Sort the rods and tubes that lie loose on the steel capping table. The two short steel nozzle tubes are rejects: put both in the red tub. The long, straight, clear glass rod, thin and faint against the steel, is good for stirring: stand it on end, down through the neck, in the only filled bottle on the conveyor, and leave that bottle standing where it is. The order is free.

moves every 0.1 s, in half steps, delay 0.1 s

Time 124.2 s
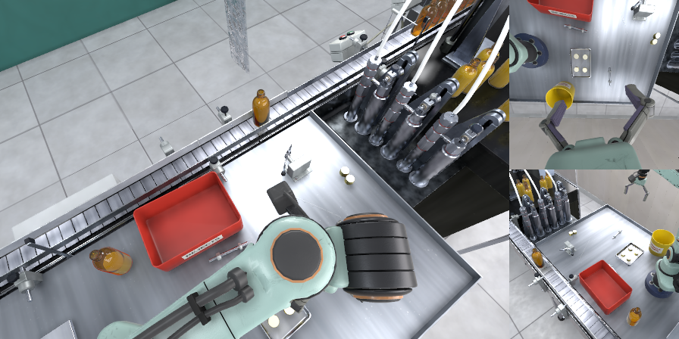C562 R519599266498599512559492580092e462561232

hold
R506506501500494500500
R514516502502486498494
R527536505503470496500
R539556507503456492494
R548574510503444490500
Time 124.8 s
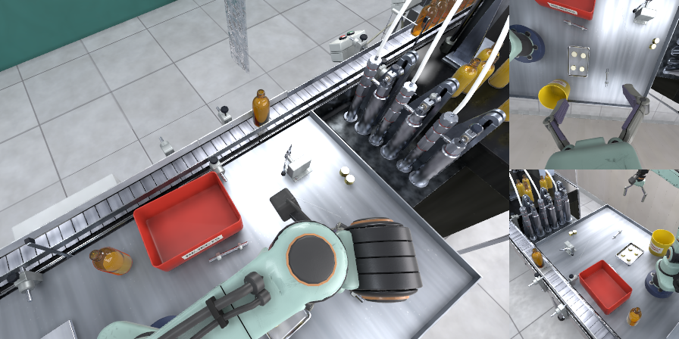C562 R522603267498599513550490586084e464561231

R552584513500438486495
R550590514496434486500
R546594514492432485496
R540596515488432483500
R536594513486434484496
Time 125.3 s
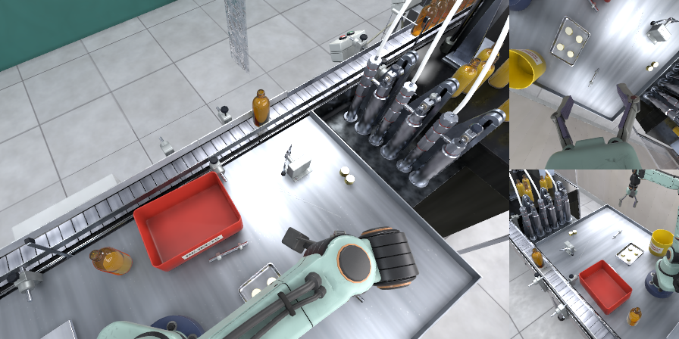C562 R533623270502599510502490599072e473564231

R532592512482436484500
R528590511478436485496
R523588509474438485500
R521586507472438488496
R519582508468440490500
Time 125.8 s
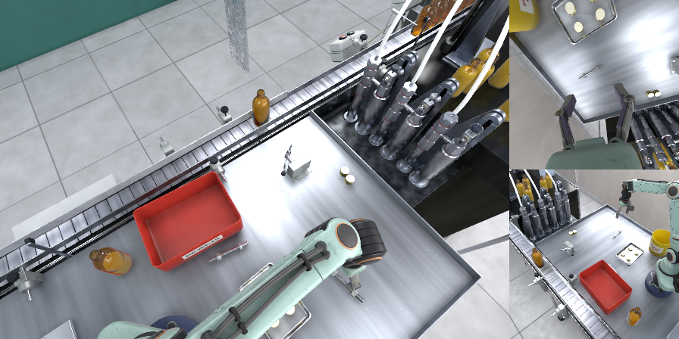C562 R540643272511599498454507588062e481569239

R517578506466440490497
R515572504465440493500
R512570502463442495496
R512566500461444497500e523538553
R512562500459444497497
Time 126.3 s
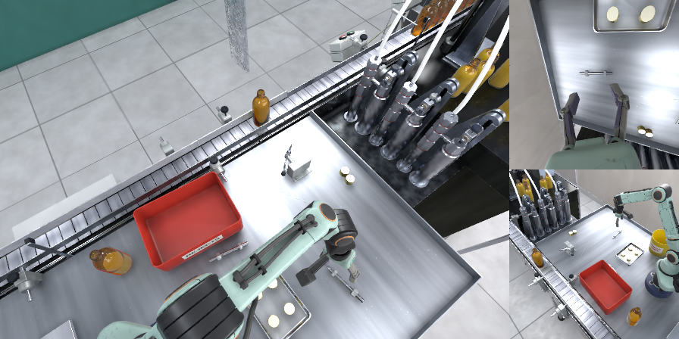C562 R543659273521596481423528558053e487575251

R512558500458444499500
R510554501456446502497
R510550501454448504500
R510546501454448504497
R512544500452450506500
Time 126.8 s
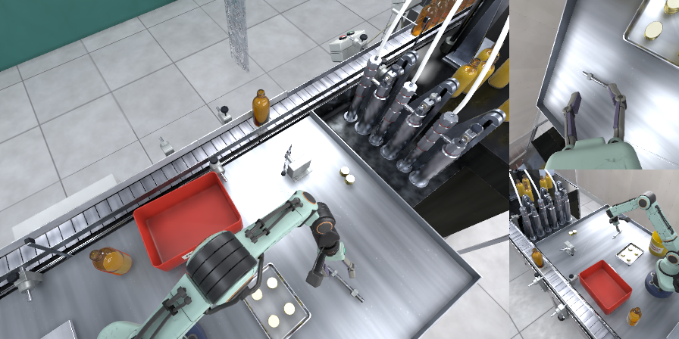C562 R546673273534585461408539505045e490585264

R512542500453450508497
R512538502451452510500
R513534504451452510497
R513528504451456512500
R511524507453458512500
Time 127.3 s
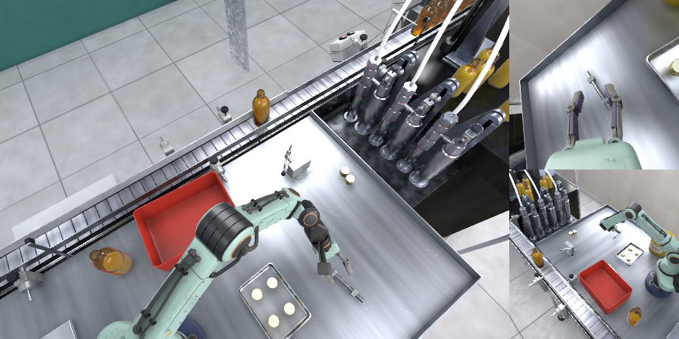C562 R548682274546571447413525458038e488597278

R509520507459464511500
R509516507465470511500
R507512505473478508500
R504506503483486506497
R502504502490492503497
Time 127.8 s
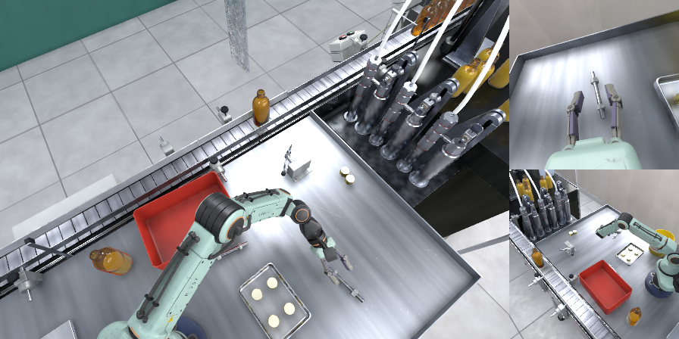C562 R551685275555559440425503434038e485608287

hold
R500502502498498500500
hold
hold
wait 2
R505510493e511508494
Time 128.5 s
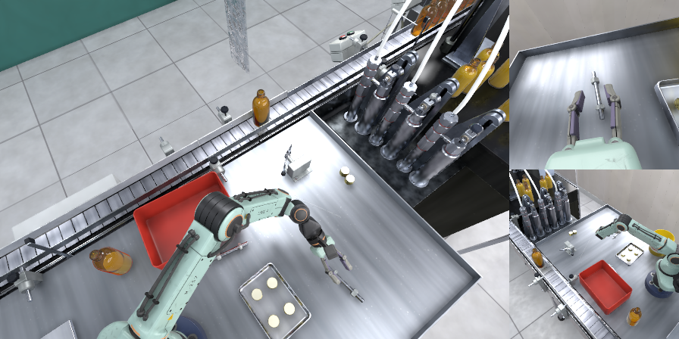C562 R551686275556557440427500432035e484610288

R511522489e517516494
R518540482
R521550477
R518554480
R512548484
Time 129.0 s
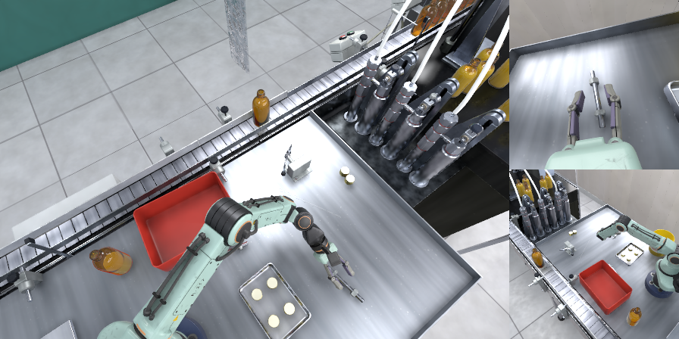C562 R554693272556557440427500432035e487614287

R507536491
R505524495
R502514498
hold
R500502500
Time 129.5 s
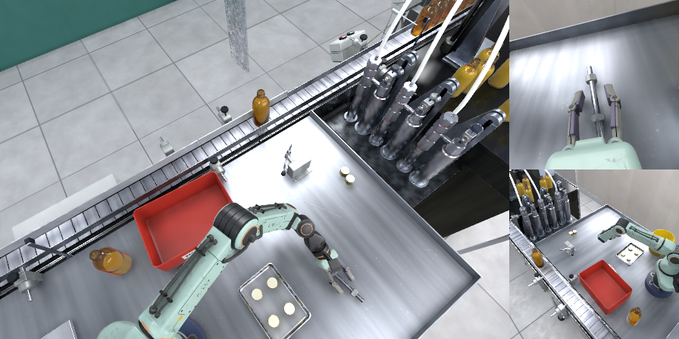C562 R555700270556557440427500432035e490620287

R500500502500500500465
hold
hold
hold
hold
hold
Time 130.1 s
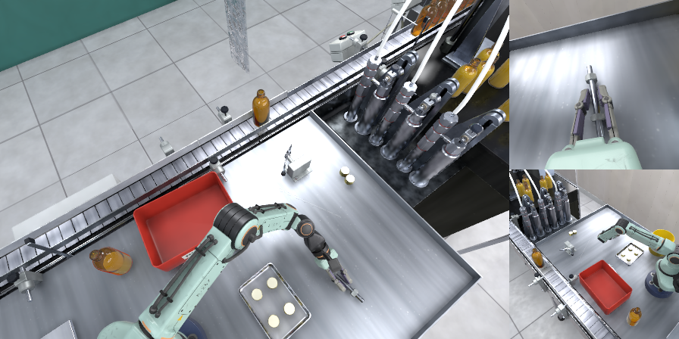C562 R555700271556557440427500432010e490621287

R500498500
R500484500
R500468500
R500448500
R500438500
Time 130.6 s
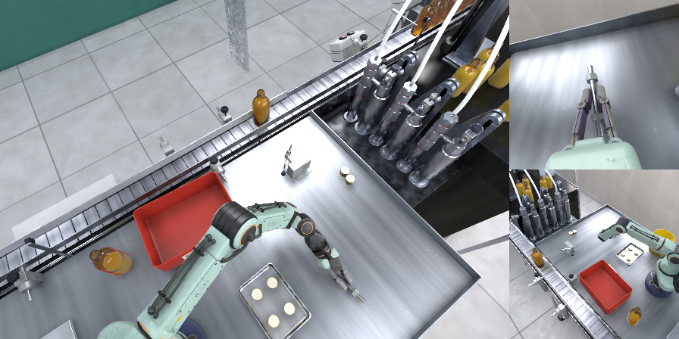C562 R555696271556557440427500432009e489619287

R500442500
R500454500
R500472498
hold
hold
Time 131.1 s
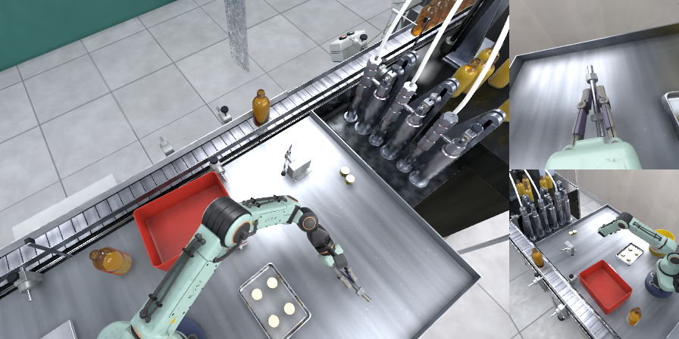C562 R555686271556557440427500432009e487610285

hold
R500482500
R500460500
R500424500e488446483
R494400503500498500500e477426477
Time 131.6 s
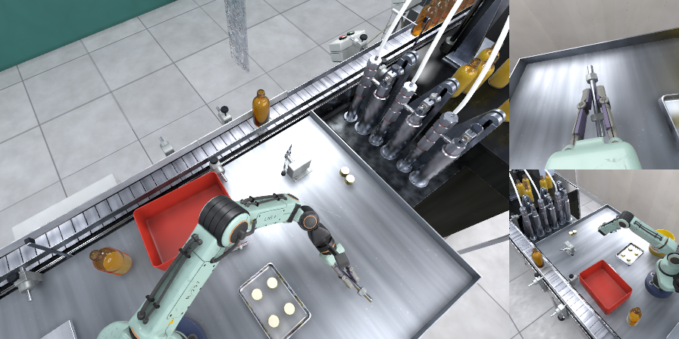C562 R555682270556557440427500432009e486607285

R473388512500490500500
R444396521500480500500
R412432536500468502500
R389470545501460504500
R375500551503454504500
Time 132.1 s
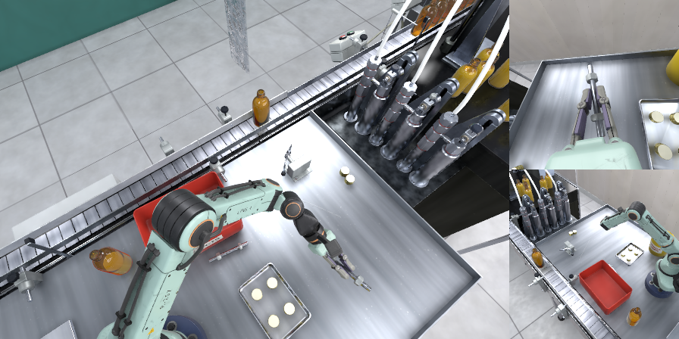C562 R544661275563558449437500422009e476588279

R370514551503452504500
R368520552503452504500
R368520552501452504500
R370520553501452504500e439484498
R370520553501452504500e440490502
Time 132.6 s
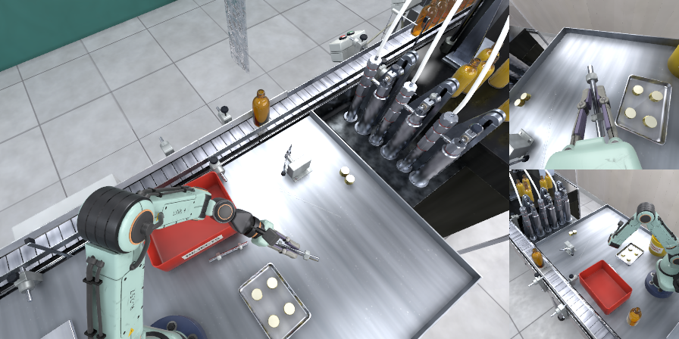C562 R515664286576560476470500405009e459578277

R370520553501452504500e440496504
R368520552501452504500
R368520552501452504500
R370520551501452504500
R370520551499452504500
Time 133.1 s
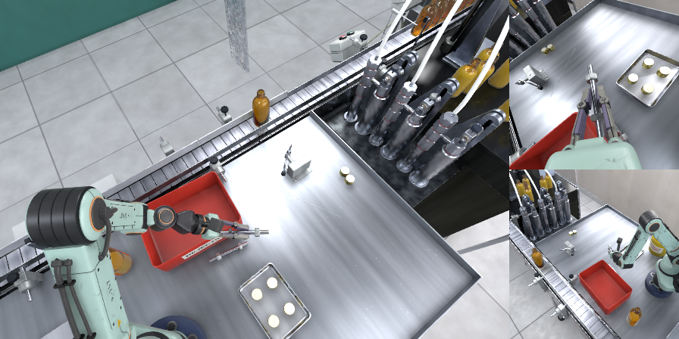C562 R486668298578562505507500400009e445577277

R372524551499454504500
R383542546498458502500
R400564539500464502500
R431586527500474502500
R458598516500484502500
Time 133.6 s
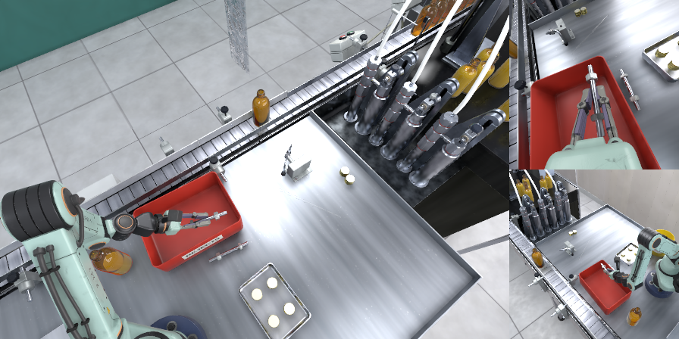C562 R460677308571564529538500407009e430583281

R483594506
R494580501
R498558500
R500538500
R500520500
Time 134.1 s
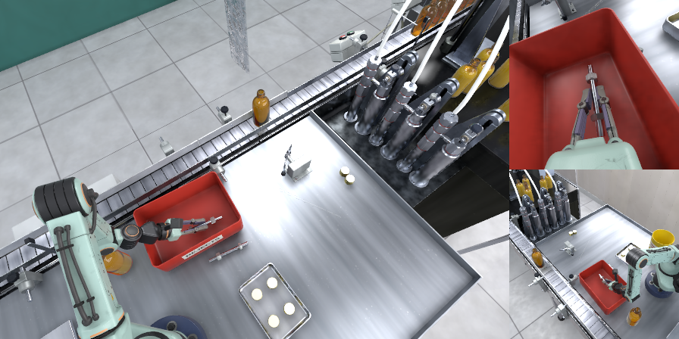C562 R457695309570564532542500409009e423600291

R500512500500500500516
hold
hold
hold
hold
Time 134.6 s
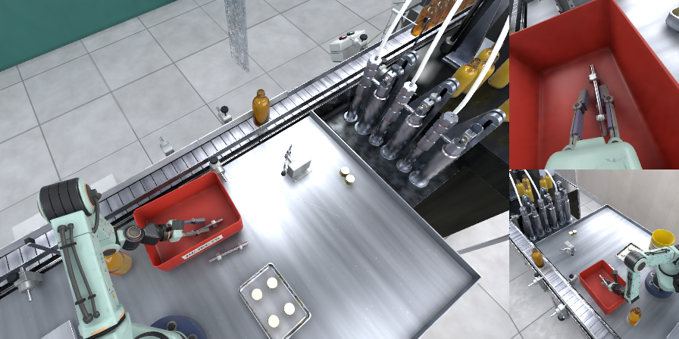C562 R457698309570564532542500409025e422603292

hold
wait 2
R510484503e514486498
R521464505501500496500e519472493
R535436507503498492500e528450484
R548416510505498489500
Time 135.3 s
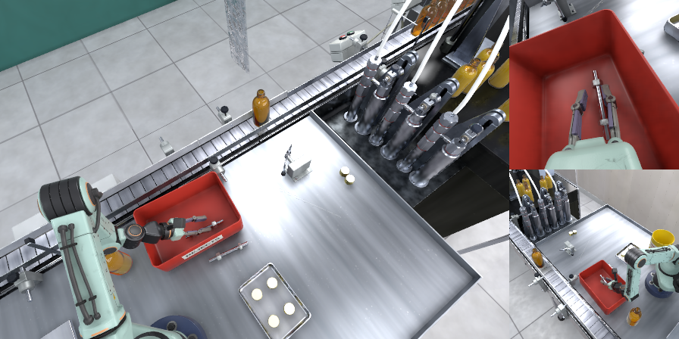C562 R459694310570563533542500409025e424601292

R567406505506498487500
R583410501510498485500
R601434487512500480500
R614462475512500480500
R620494462512500480500
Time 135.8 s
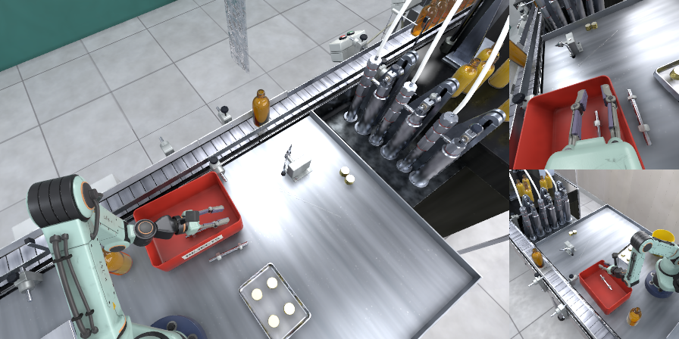C562 R476676310576553537543501410025e432588286

R615518457512502480500
R584546449512502482500e490626564
R545564446512502484500e441660556
R500566452511500491500e399654529
R473556463e389620498
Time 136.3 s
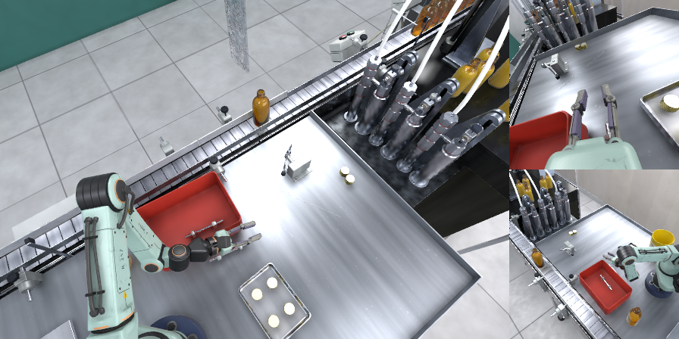C562 R495683299583538541543503410025e433608297

R465540476506500499500e413574485
R472526486504500501500
R483514492
hold
R498502498
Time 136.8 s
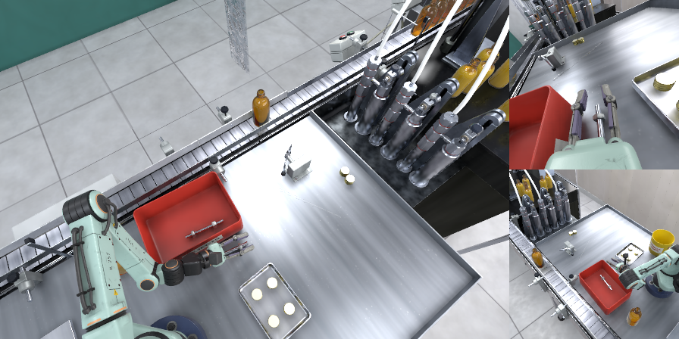C562 R489690295583536543543506410025e417625296

hold
hold
R487510496500498502500
R475518491501498506500
R462528487501498508500
R458532485501498510500
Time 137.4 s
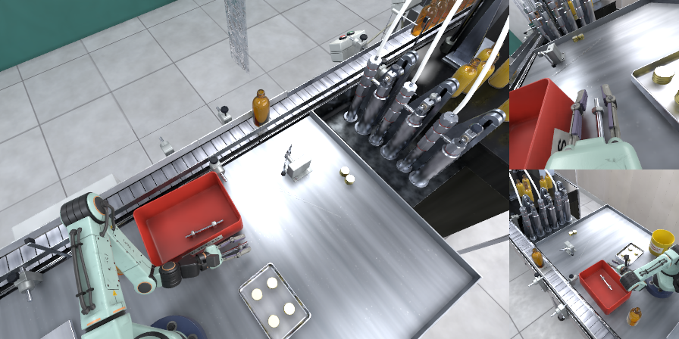C562 R486693294582538543544508410025e415627296

R460532485501498510500
R466528488501498510500
R475524491501498508500
R481518494
R487512496
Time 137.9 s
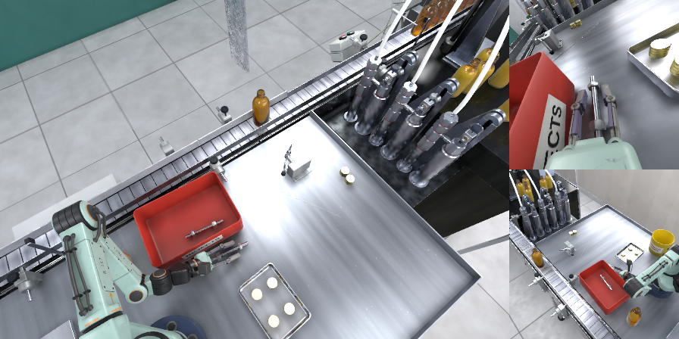C562 R479699291578543545545511411025e409630293

hold
hold
R500500500500500502475
hold
hold
hold
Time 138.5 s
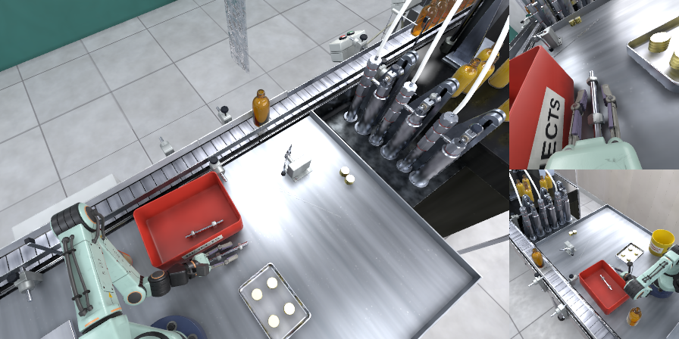C562 R478700291578544545545512411025e408631292

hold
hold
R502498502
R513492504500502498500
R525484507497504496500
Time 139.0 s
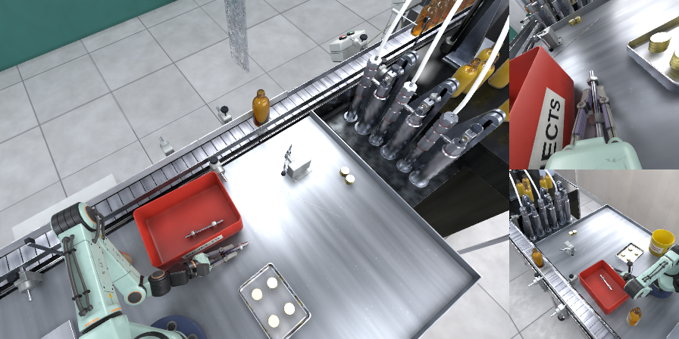C562 R478700291578544545545512411009e408631292

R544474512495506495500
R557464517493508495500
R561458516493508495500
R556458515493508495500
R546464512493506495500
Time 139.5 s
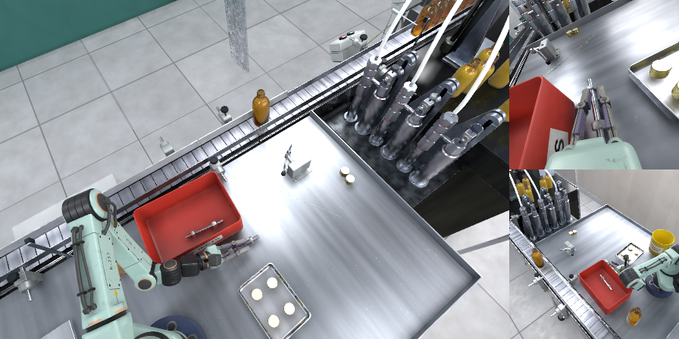C562 R488693294581543539540507409011e417624296

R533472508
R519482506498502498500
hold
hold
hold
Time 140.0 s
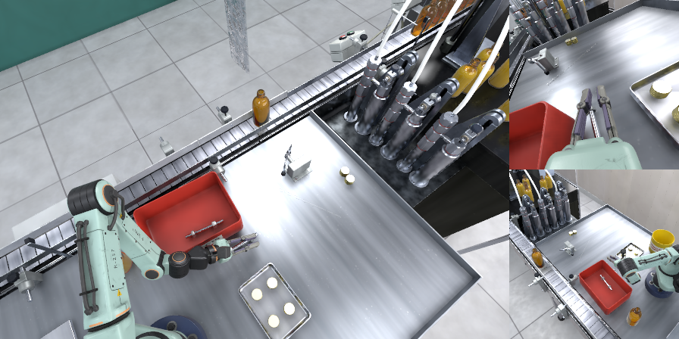C562 R494688295583542536538504408010e425616298

hold
hold
R492510499502498502525
R486518500503494506500
R480526501503490508500
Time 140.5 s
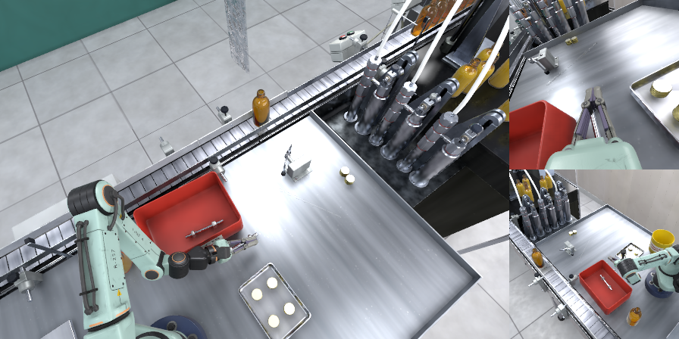C562 R493689295583542537539505408000e424616298

R480528501503488508500
R478528501505488507500
R478528501505488507500
R478528501505488507500
R478528501503488508500
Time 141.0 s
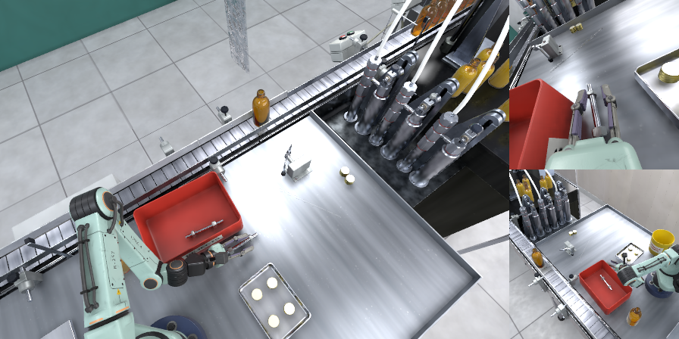C562 R489695295577546545546510412025e420625297

R482524500503490508500
R484518500503492506500
R490510501
hold
R498502500
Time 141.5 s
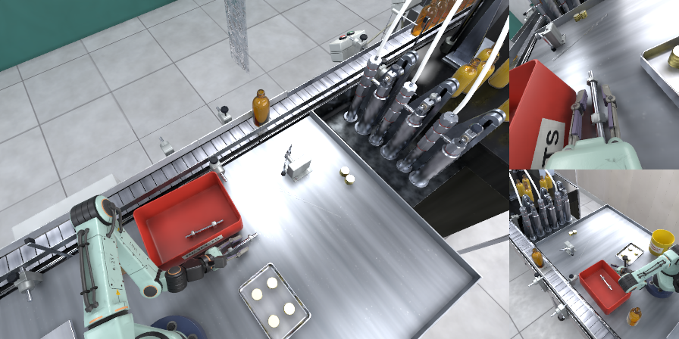C562 R485699296572548551551514415025e416632296

R500502500500498500475
hold
hold
hold
hold
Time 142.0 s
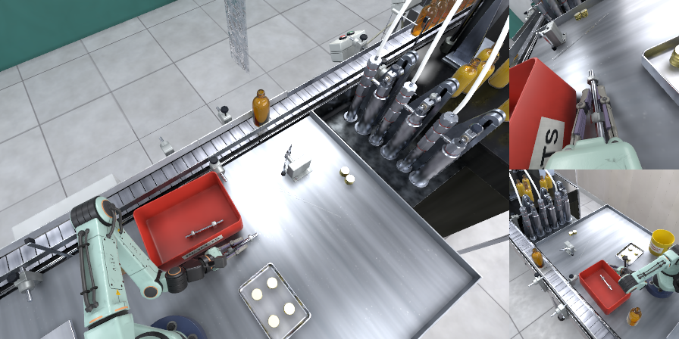C562 R485700296571548552552514416011e416633296

hold
R502496500
R516488502493502495500
R533476506489502489500
R548458510480504484500
R552446511476504483500
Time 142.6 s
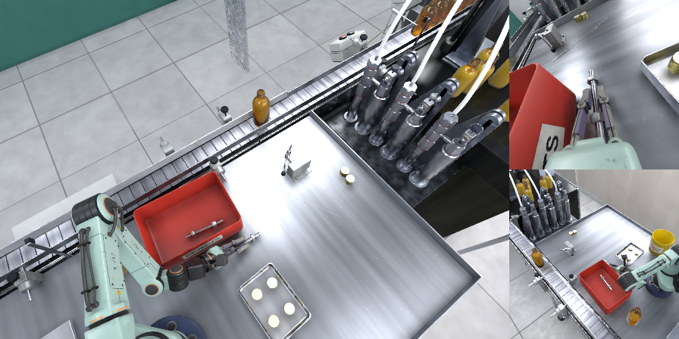C562 R488698296573547549552510415009e418630297

R544444512476504485500
R532454510478504489500
R517470506
R506486503
hold
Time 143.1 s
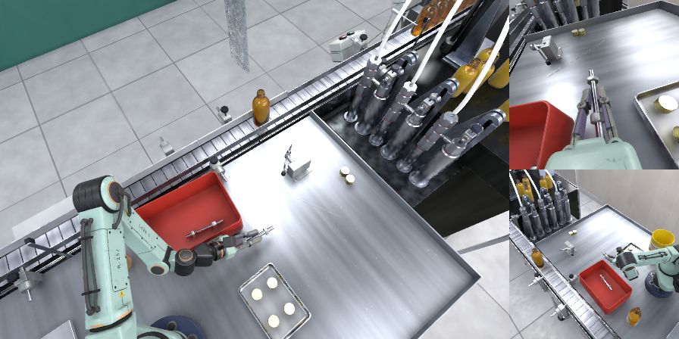C562 R496688298579547540549491413009e430611298

hold
R505484507498500500500
R506464515496502499500
R487440526496504499500
R456428534496506501500
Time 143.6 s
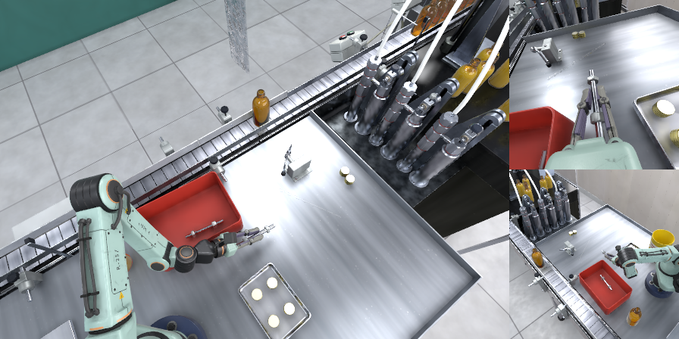C562 R497685300579547538549489413009e432606296

R418436535500508502500
R389454533504512503500
R373478529506514503500
R369498529508518503500
R378526536509518505500
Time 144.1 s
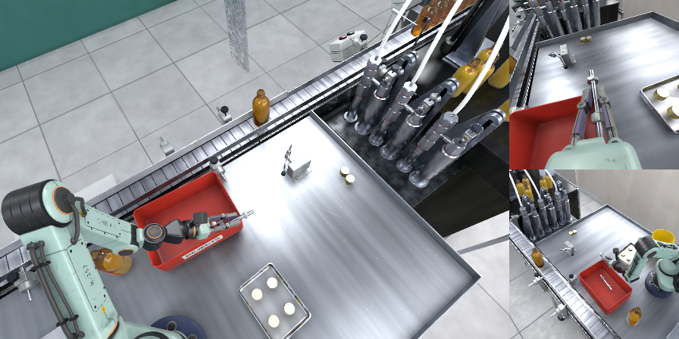C562 R479673307581548533542490410009e424588283

R393552544509520507500
R421578547508516511500
R451592545504512514500
R475590538502508512500e499572540
R490578530501506510500
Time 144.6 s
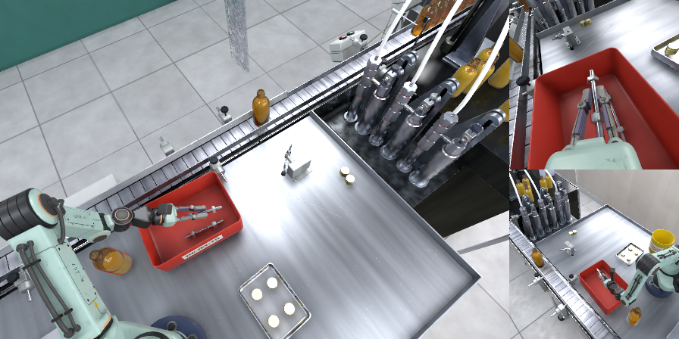C562 R458685316582551525530498405009e413599285

R494556519501504508500
R498536512
R499520506
R501510504500500502521
R500506502
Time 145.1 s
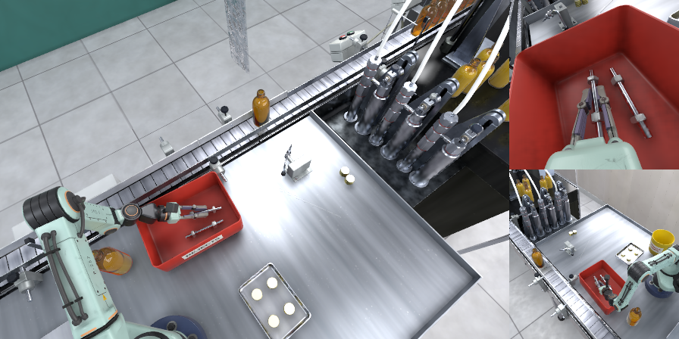C562 R456697320580556523528499404009e413609291

hold
hold
hold
hold
R500482500
R500462500
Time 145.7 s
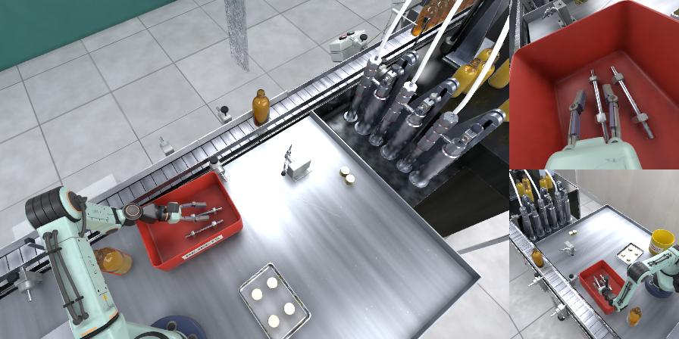C562 R456698320580556523528500404030e413609291

R504432501500502500500
R512410502500504502500
R534394510499512506500
R554394515497520510500
R582414524496530517500
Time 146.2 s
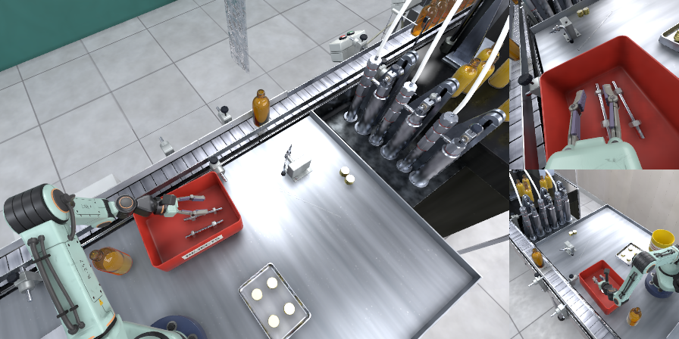C562 R458683321579557521525500403030e417596286

R603440531497536521500
R618472535499540524500
R624494536501542526500
R626510536501544526500
R626516538503544526500
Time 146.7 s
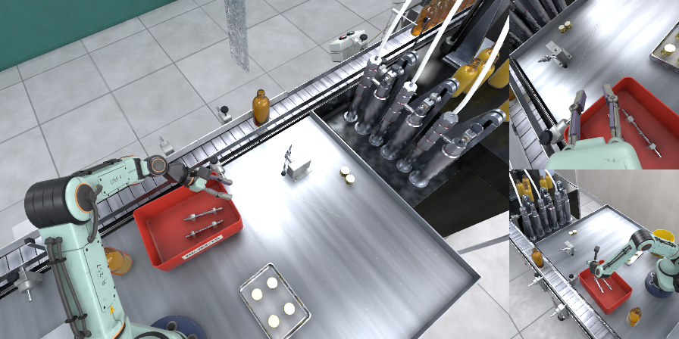C562 R480671328572570499498500400030e435588286

R624522536505542526500
R618526535507540525500
R609532532507538521500
R597538530509534519500
R572544523508524513500
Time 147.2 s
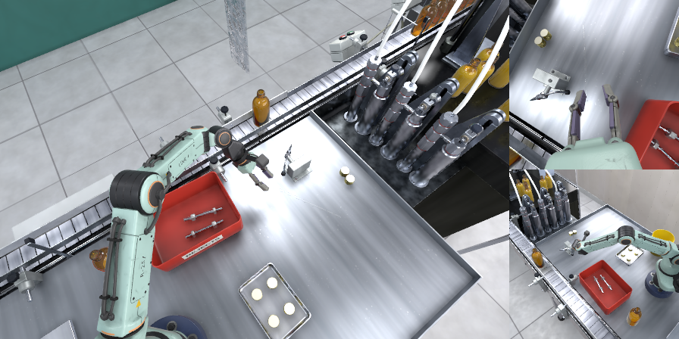C562 R507676336553582480466500406030e455601295

R548548516505516509500
R523542509
R510534503
R502520502
hold
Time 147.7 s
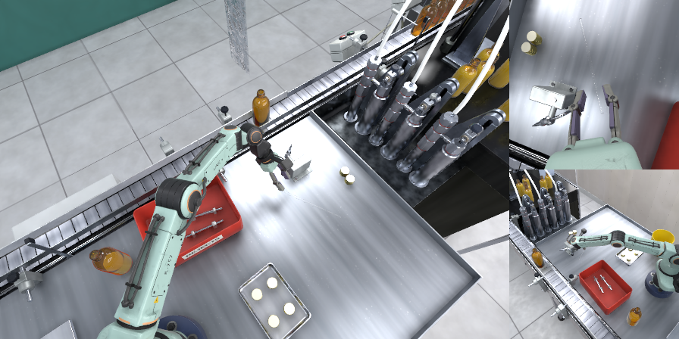C562 R517685339544587477454499411030e464616298

hold
hold
R509516495
R521536489
R528556484
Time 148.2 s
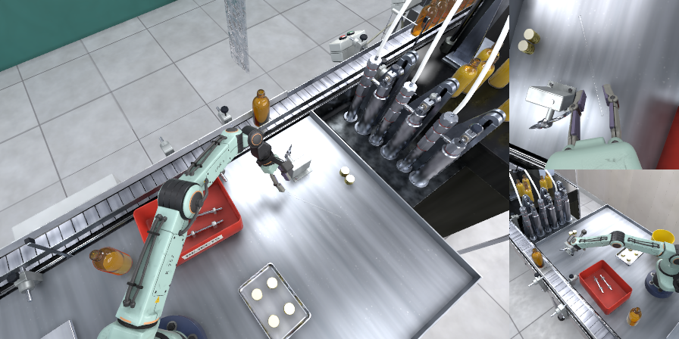C562 R518687339544587477454500411030e465617298

R526564486
R519556489
R511542494
hold
R502510500
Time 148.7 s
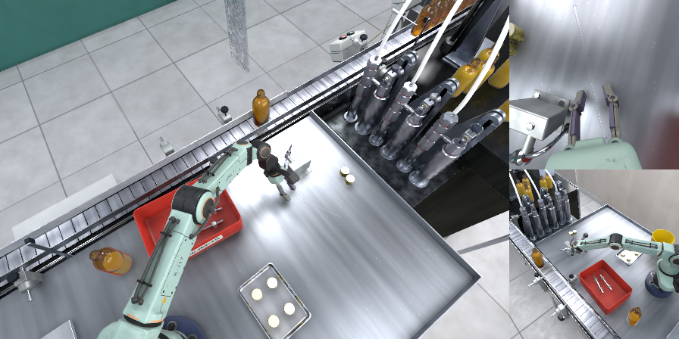C562 R523699336544587477454500411030e469624299

hold
R500500500500500500470
hold
hold
R500500500
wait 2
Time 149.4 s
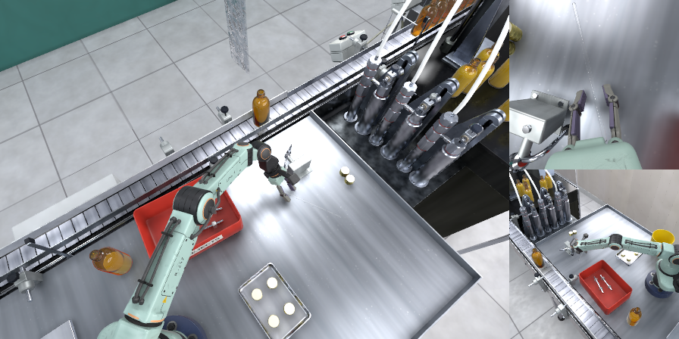C562 R523700336544587477454500411030e469625299

hold
hold
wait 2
R500498500
R500484500
R500468500
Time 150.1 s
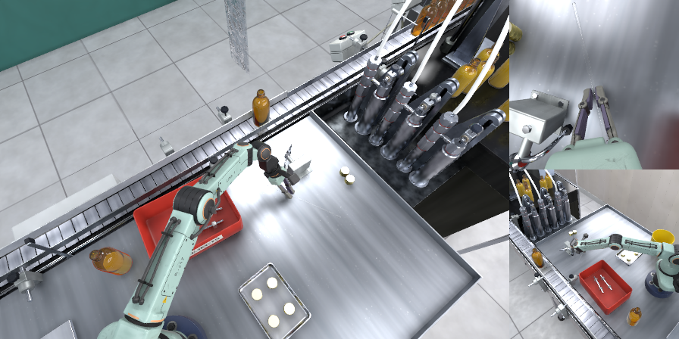C562 R523700336544587477454500411006e469625299

R500450500
R500440500
R500442500
R500452500
R500472500
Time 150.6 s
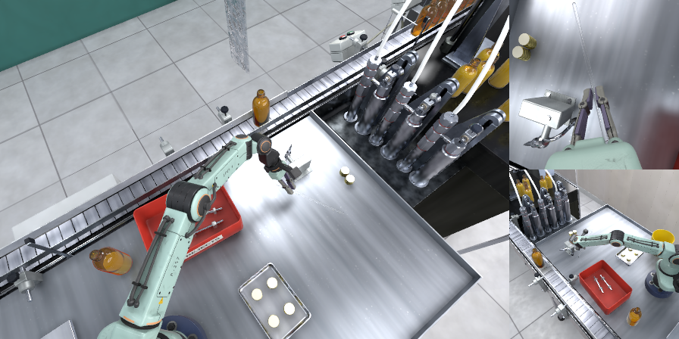C562 R523690336544587477454500411006e468618298

hold
hold
hold
R500482502502502498500
R499462506503504496500
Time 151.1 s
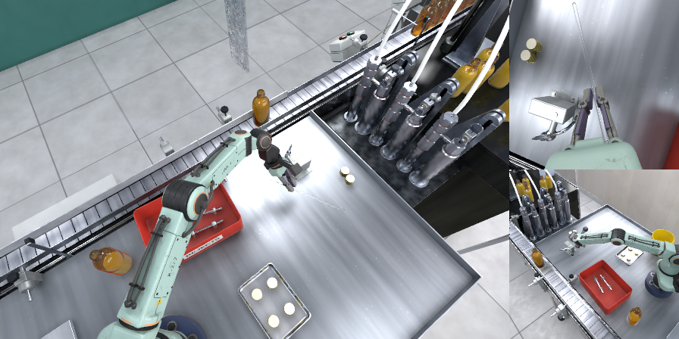C562 R523686336544587477454500411006e467615297

R492432519511508489500e487470496
R488410534520514481500
R480402549533522474500
R478404561542526468500
R476412566550526469500
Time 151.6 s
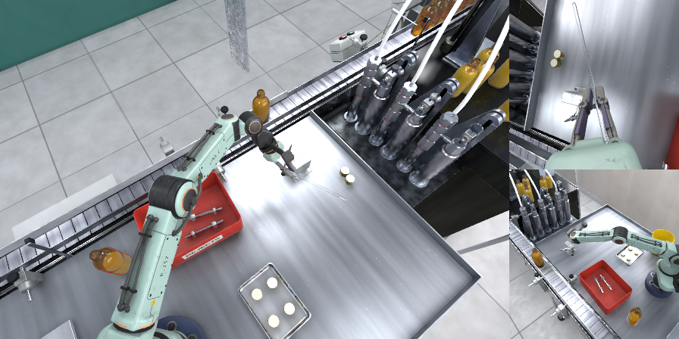C562 R521669343553583484447518417006e463609297

R476418566555524473500
R476424566558522478500
R476428564560520484500
R478428563563516488500
R478428561564514494500
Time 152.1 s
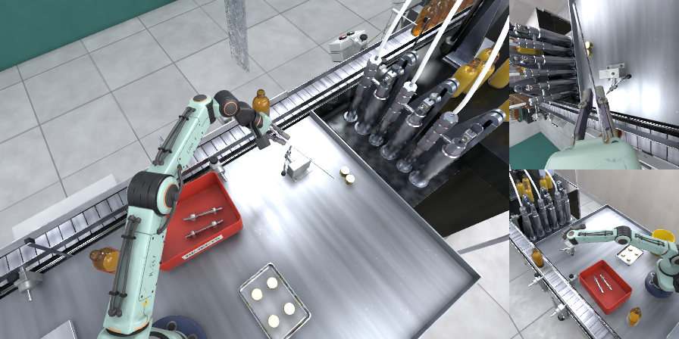C562 R516653356566575505441556442006e457603296

R478430561564514500500
R478432559565512506500
R478432559566510510500
R479434557564508514500
R479436557563506518500
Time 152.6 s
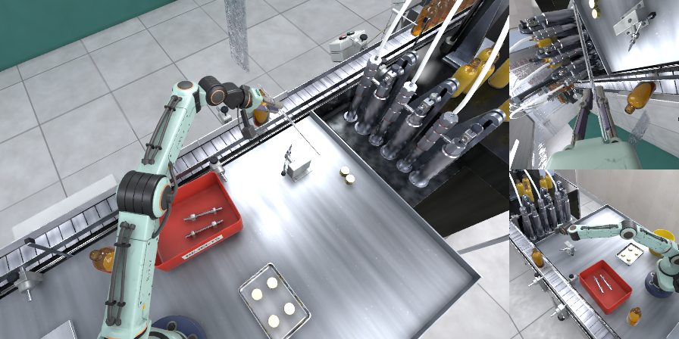C562 R510636371567565536435575486006e457596292

R479436555562504524500
R479438553560502528500
R481438553557500533500
R479440553555498537500
R481440553552498540500
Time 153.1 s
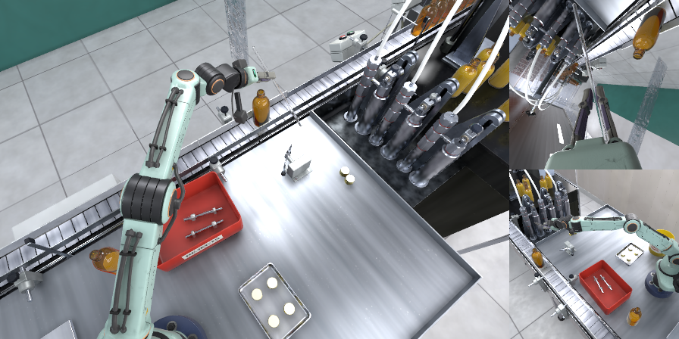C562 R506622383556555562421558520006e461591288

R480442551550496544500
R480448549546494546500
R482458545540494545500
R485472540534494544500
R488492534527494535500
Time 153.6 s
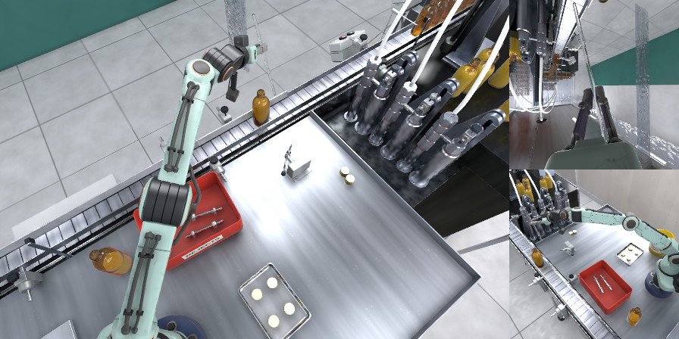C562 R501611394537545581407519532006e467593288

R491514525520494528500
R494526515
R497528506505498507500
R498520500
hold
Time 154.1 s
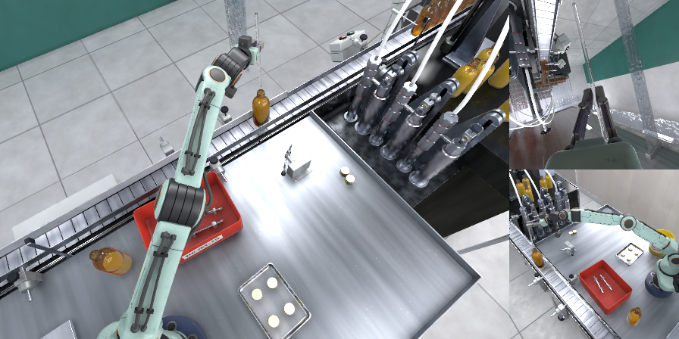C562 R499614398527541587405500530006e471597289

hold
hold
R500510502
R502520502498500500500
R502528502
R502530502
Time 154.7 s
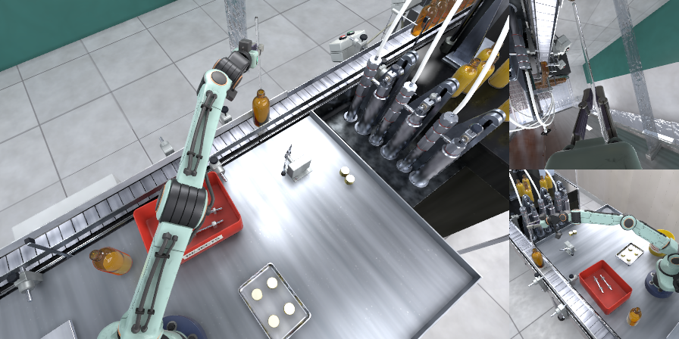C562 R499616398527541587405500530006e472597288

R500532502e512512500
R500536502498500500500
R503548506
R503564510496500501500
R504580512496500503500
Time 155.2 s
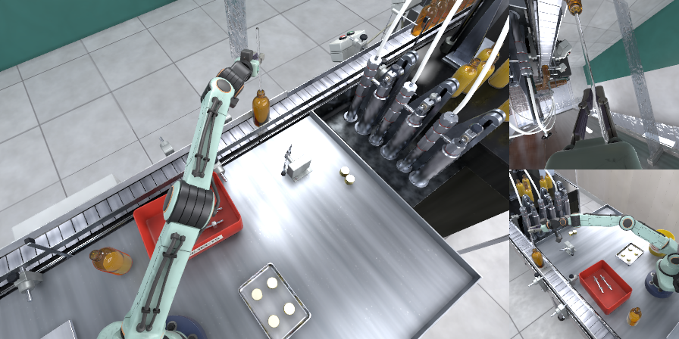C562 R500624399527542587405500530006e474600289

R502590512494500503500
R503596510494500503500
R503594510494500501500
R503584508
R503570506496500501500
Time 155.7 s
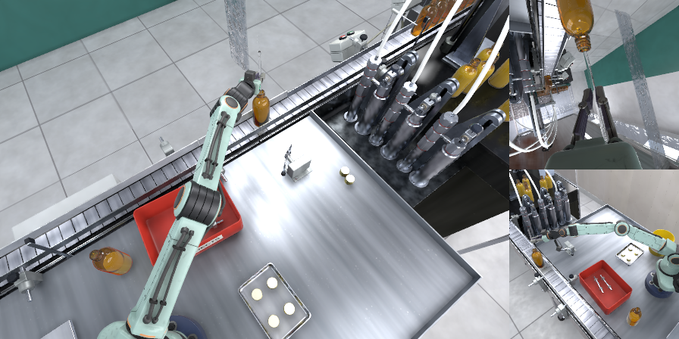C562 R501644401526546585405500530006e474610293

R501550504
R500534502
R500520502
hold
R500502500
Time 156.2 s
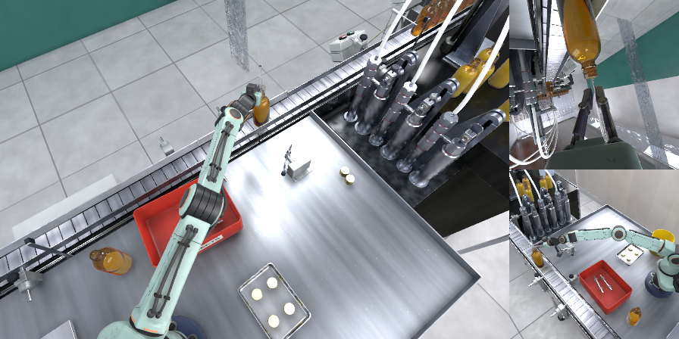C562 R501655402526547584405500530006e474617295

hold
hold
R500500500498500500530
hold
hold
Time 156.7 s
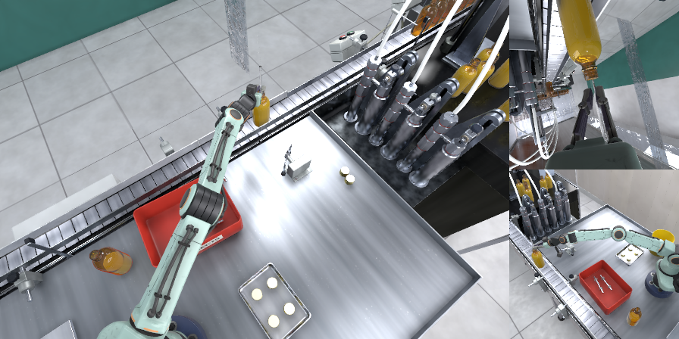C562 R501655402526547584405500530006e474617295

hold
hold
hold
R500498498500500500503
R496492484
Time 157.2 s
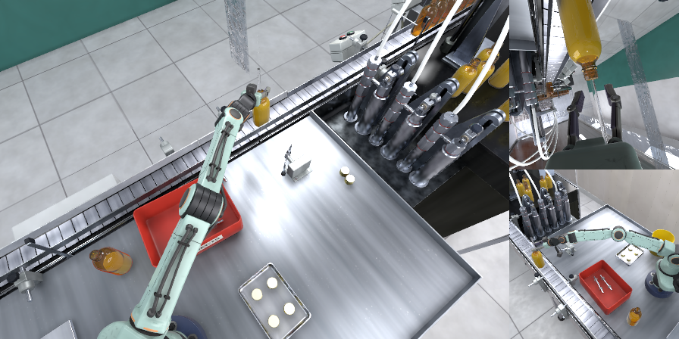C562 R501655402526548584405500530036e474617295

R489484465500502500507
R480474440
R473466419500500500513e540398434
R469460403
R467460399500500500513
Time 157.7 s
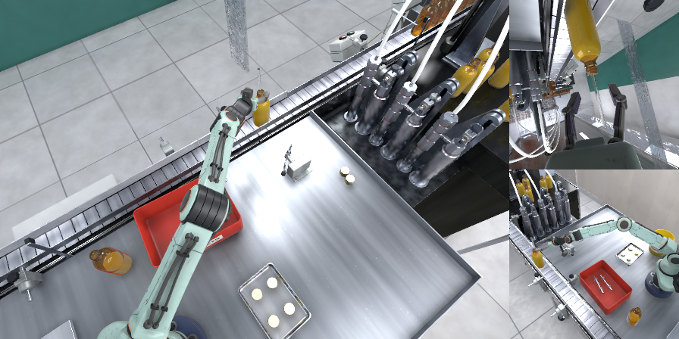C562 R498651393527548584405500531054e479603288

R470466409
R476474424500500500504
R483482444
R487488461
hold
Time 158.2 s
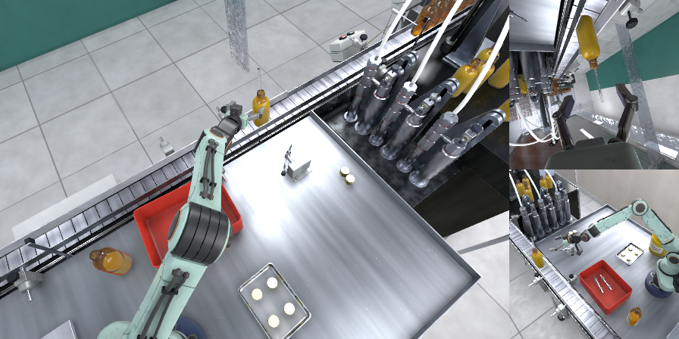C562 R492644374527547584405501530070e481586274

R499498492
R500498498
hold
hold
hold
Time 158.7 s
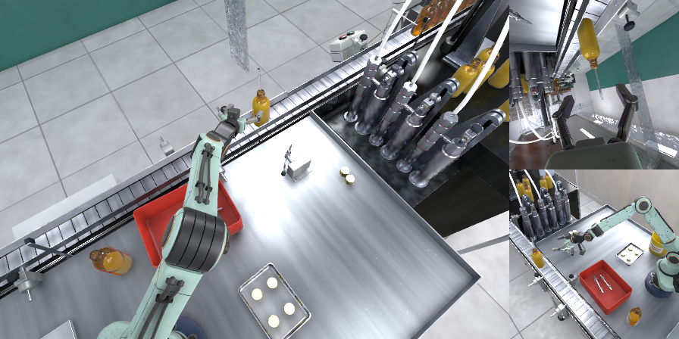C562 R491643371527547584405500530070e481584272

hold
hold
hold
hold
hold
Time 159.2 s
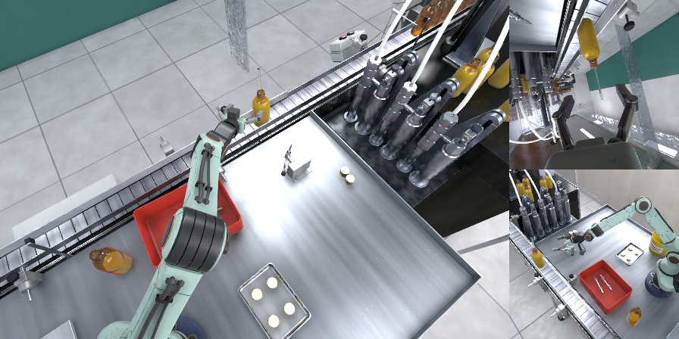C562 R491643371527547584405500530070e481584272

hold
hold
hold
hold
hold
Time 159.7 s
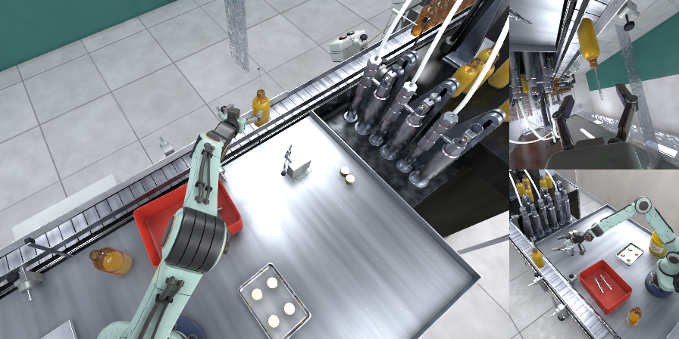C562 R491643371527547584405500530070e481584272

hold
hold
hold
hold
hold
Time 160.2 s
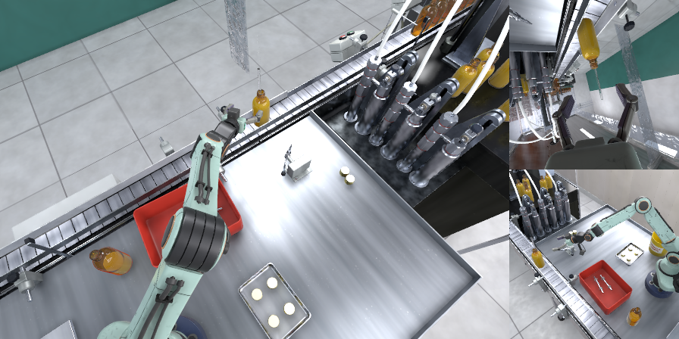C562 R491643371527547584405500530070e481584272

done
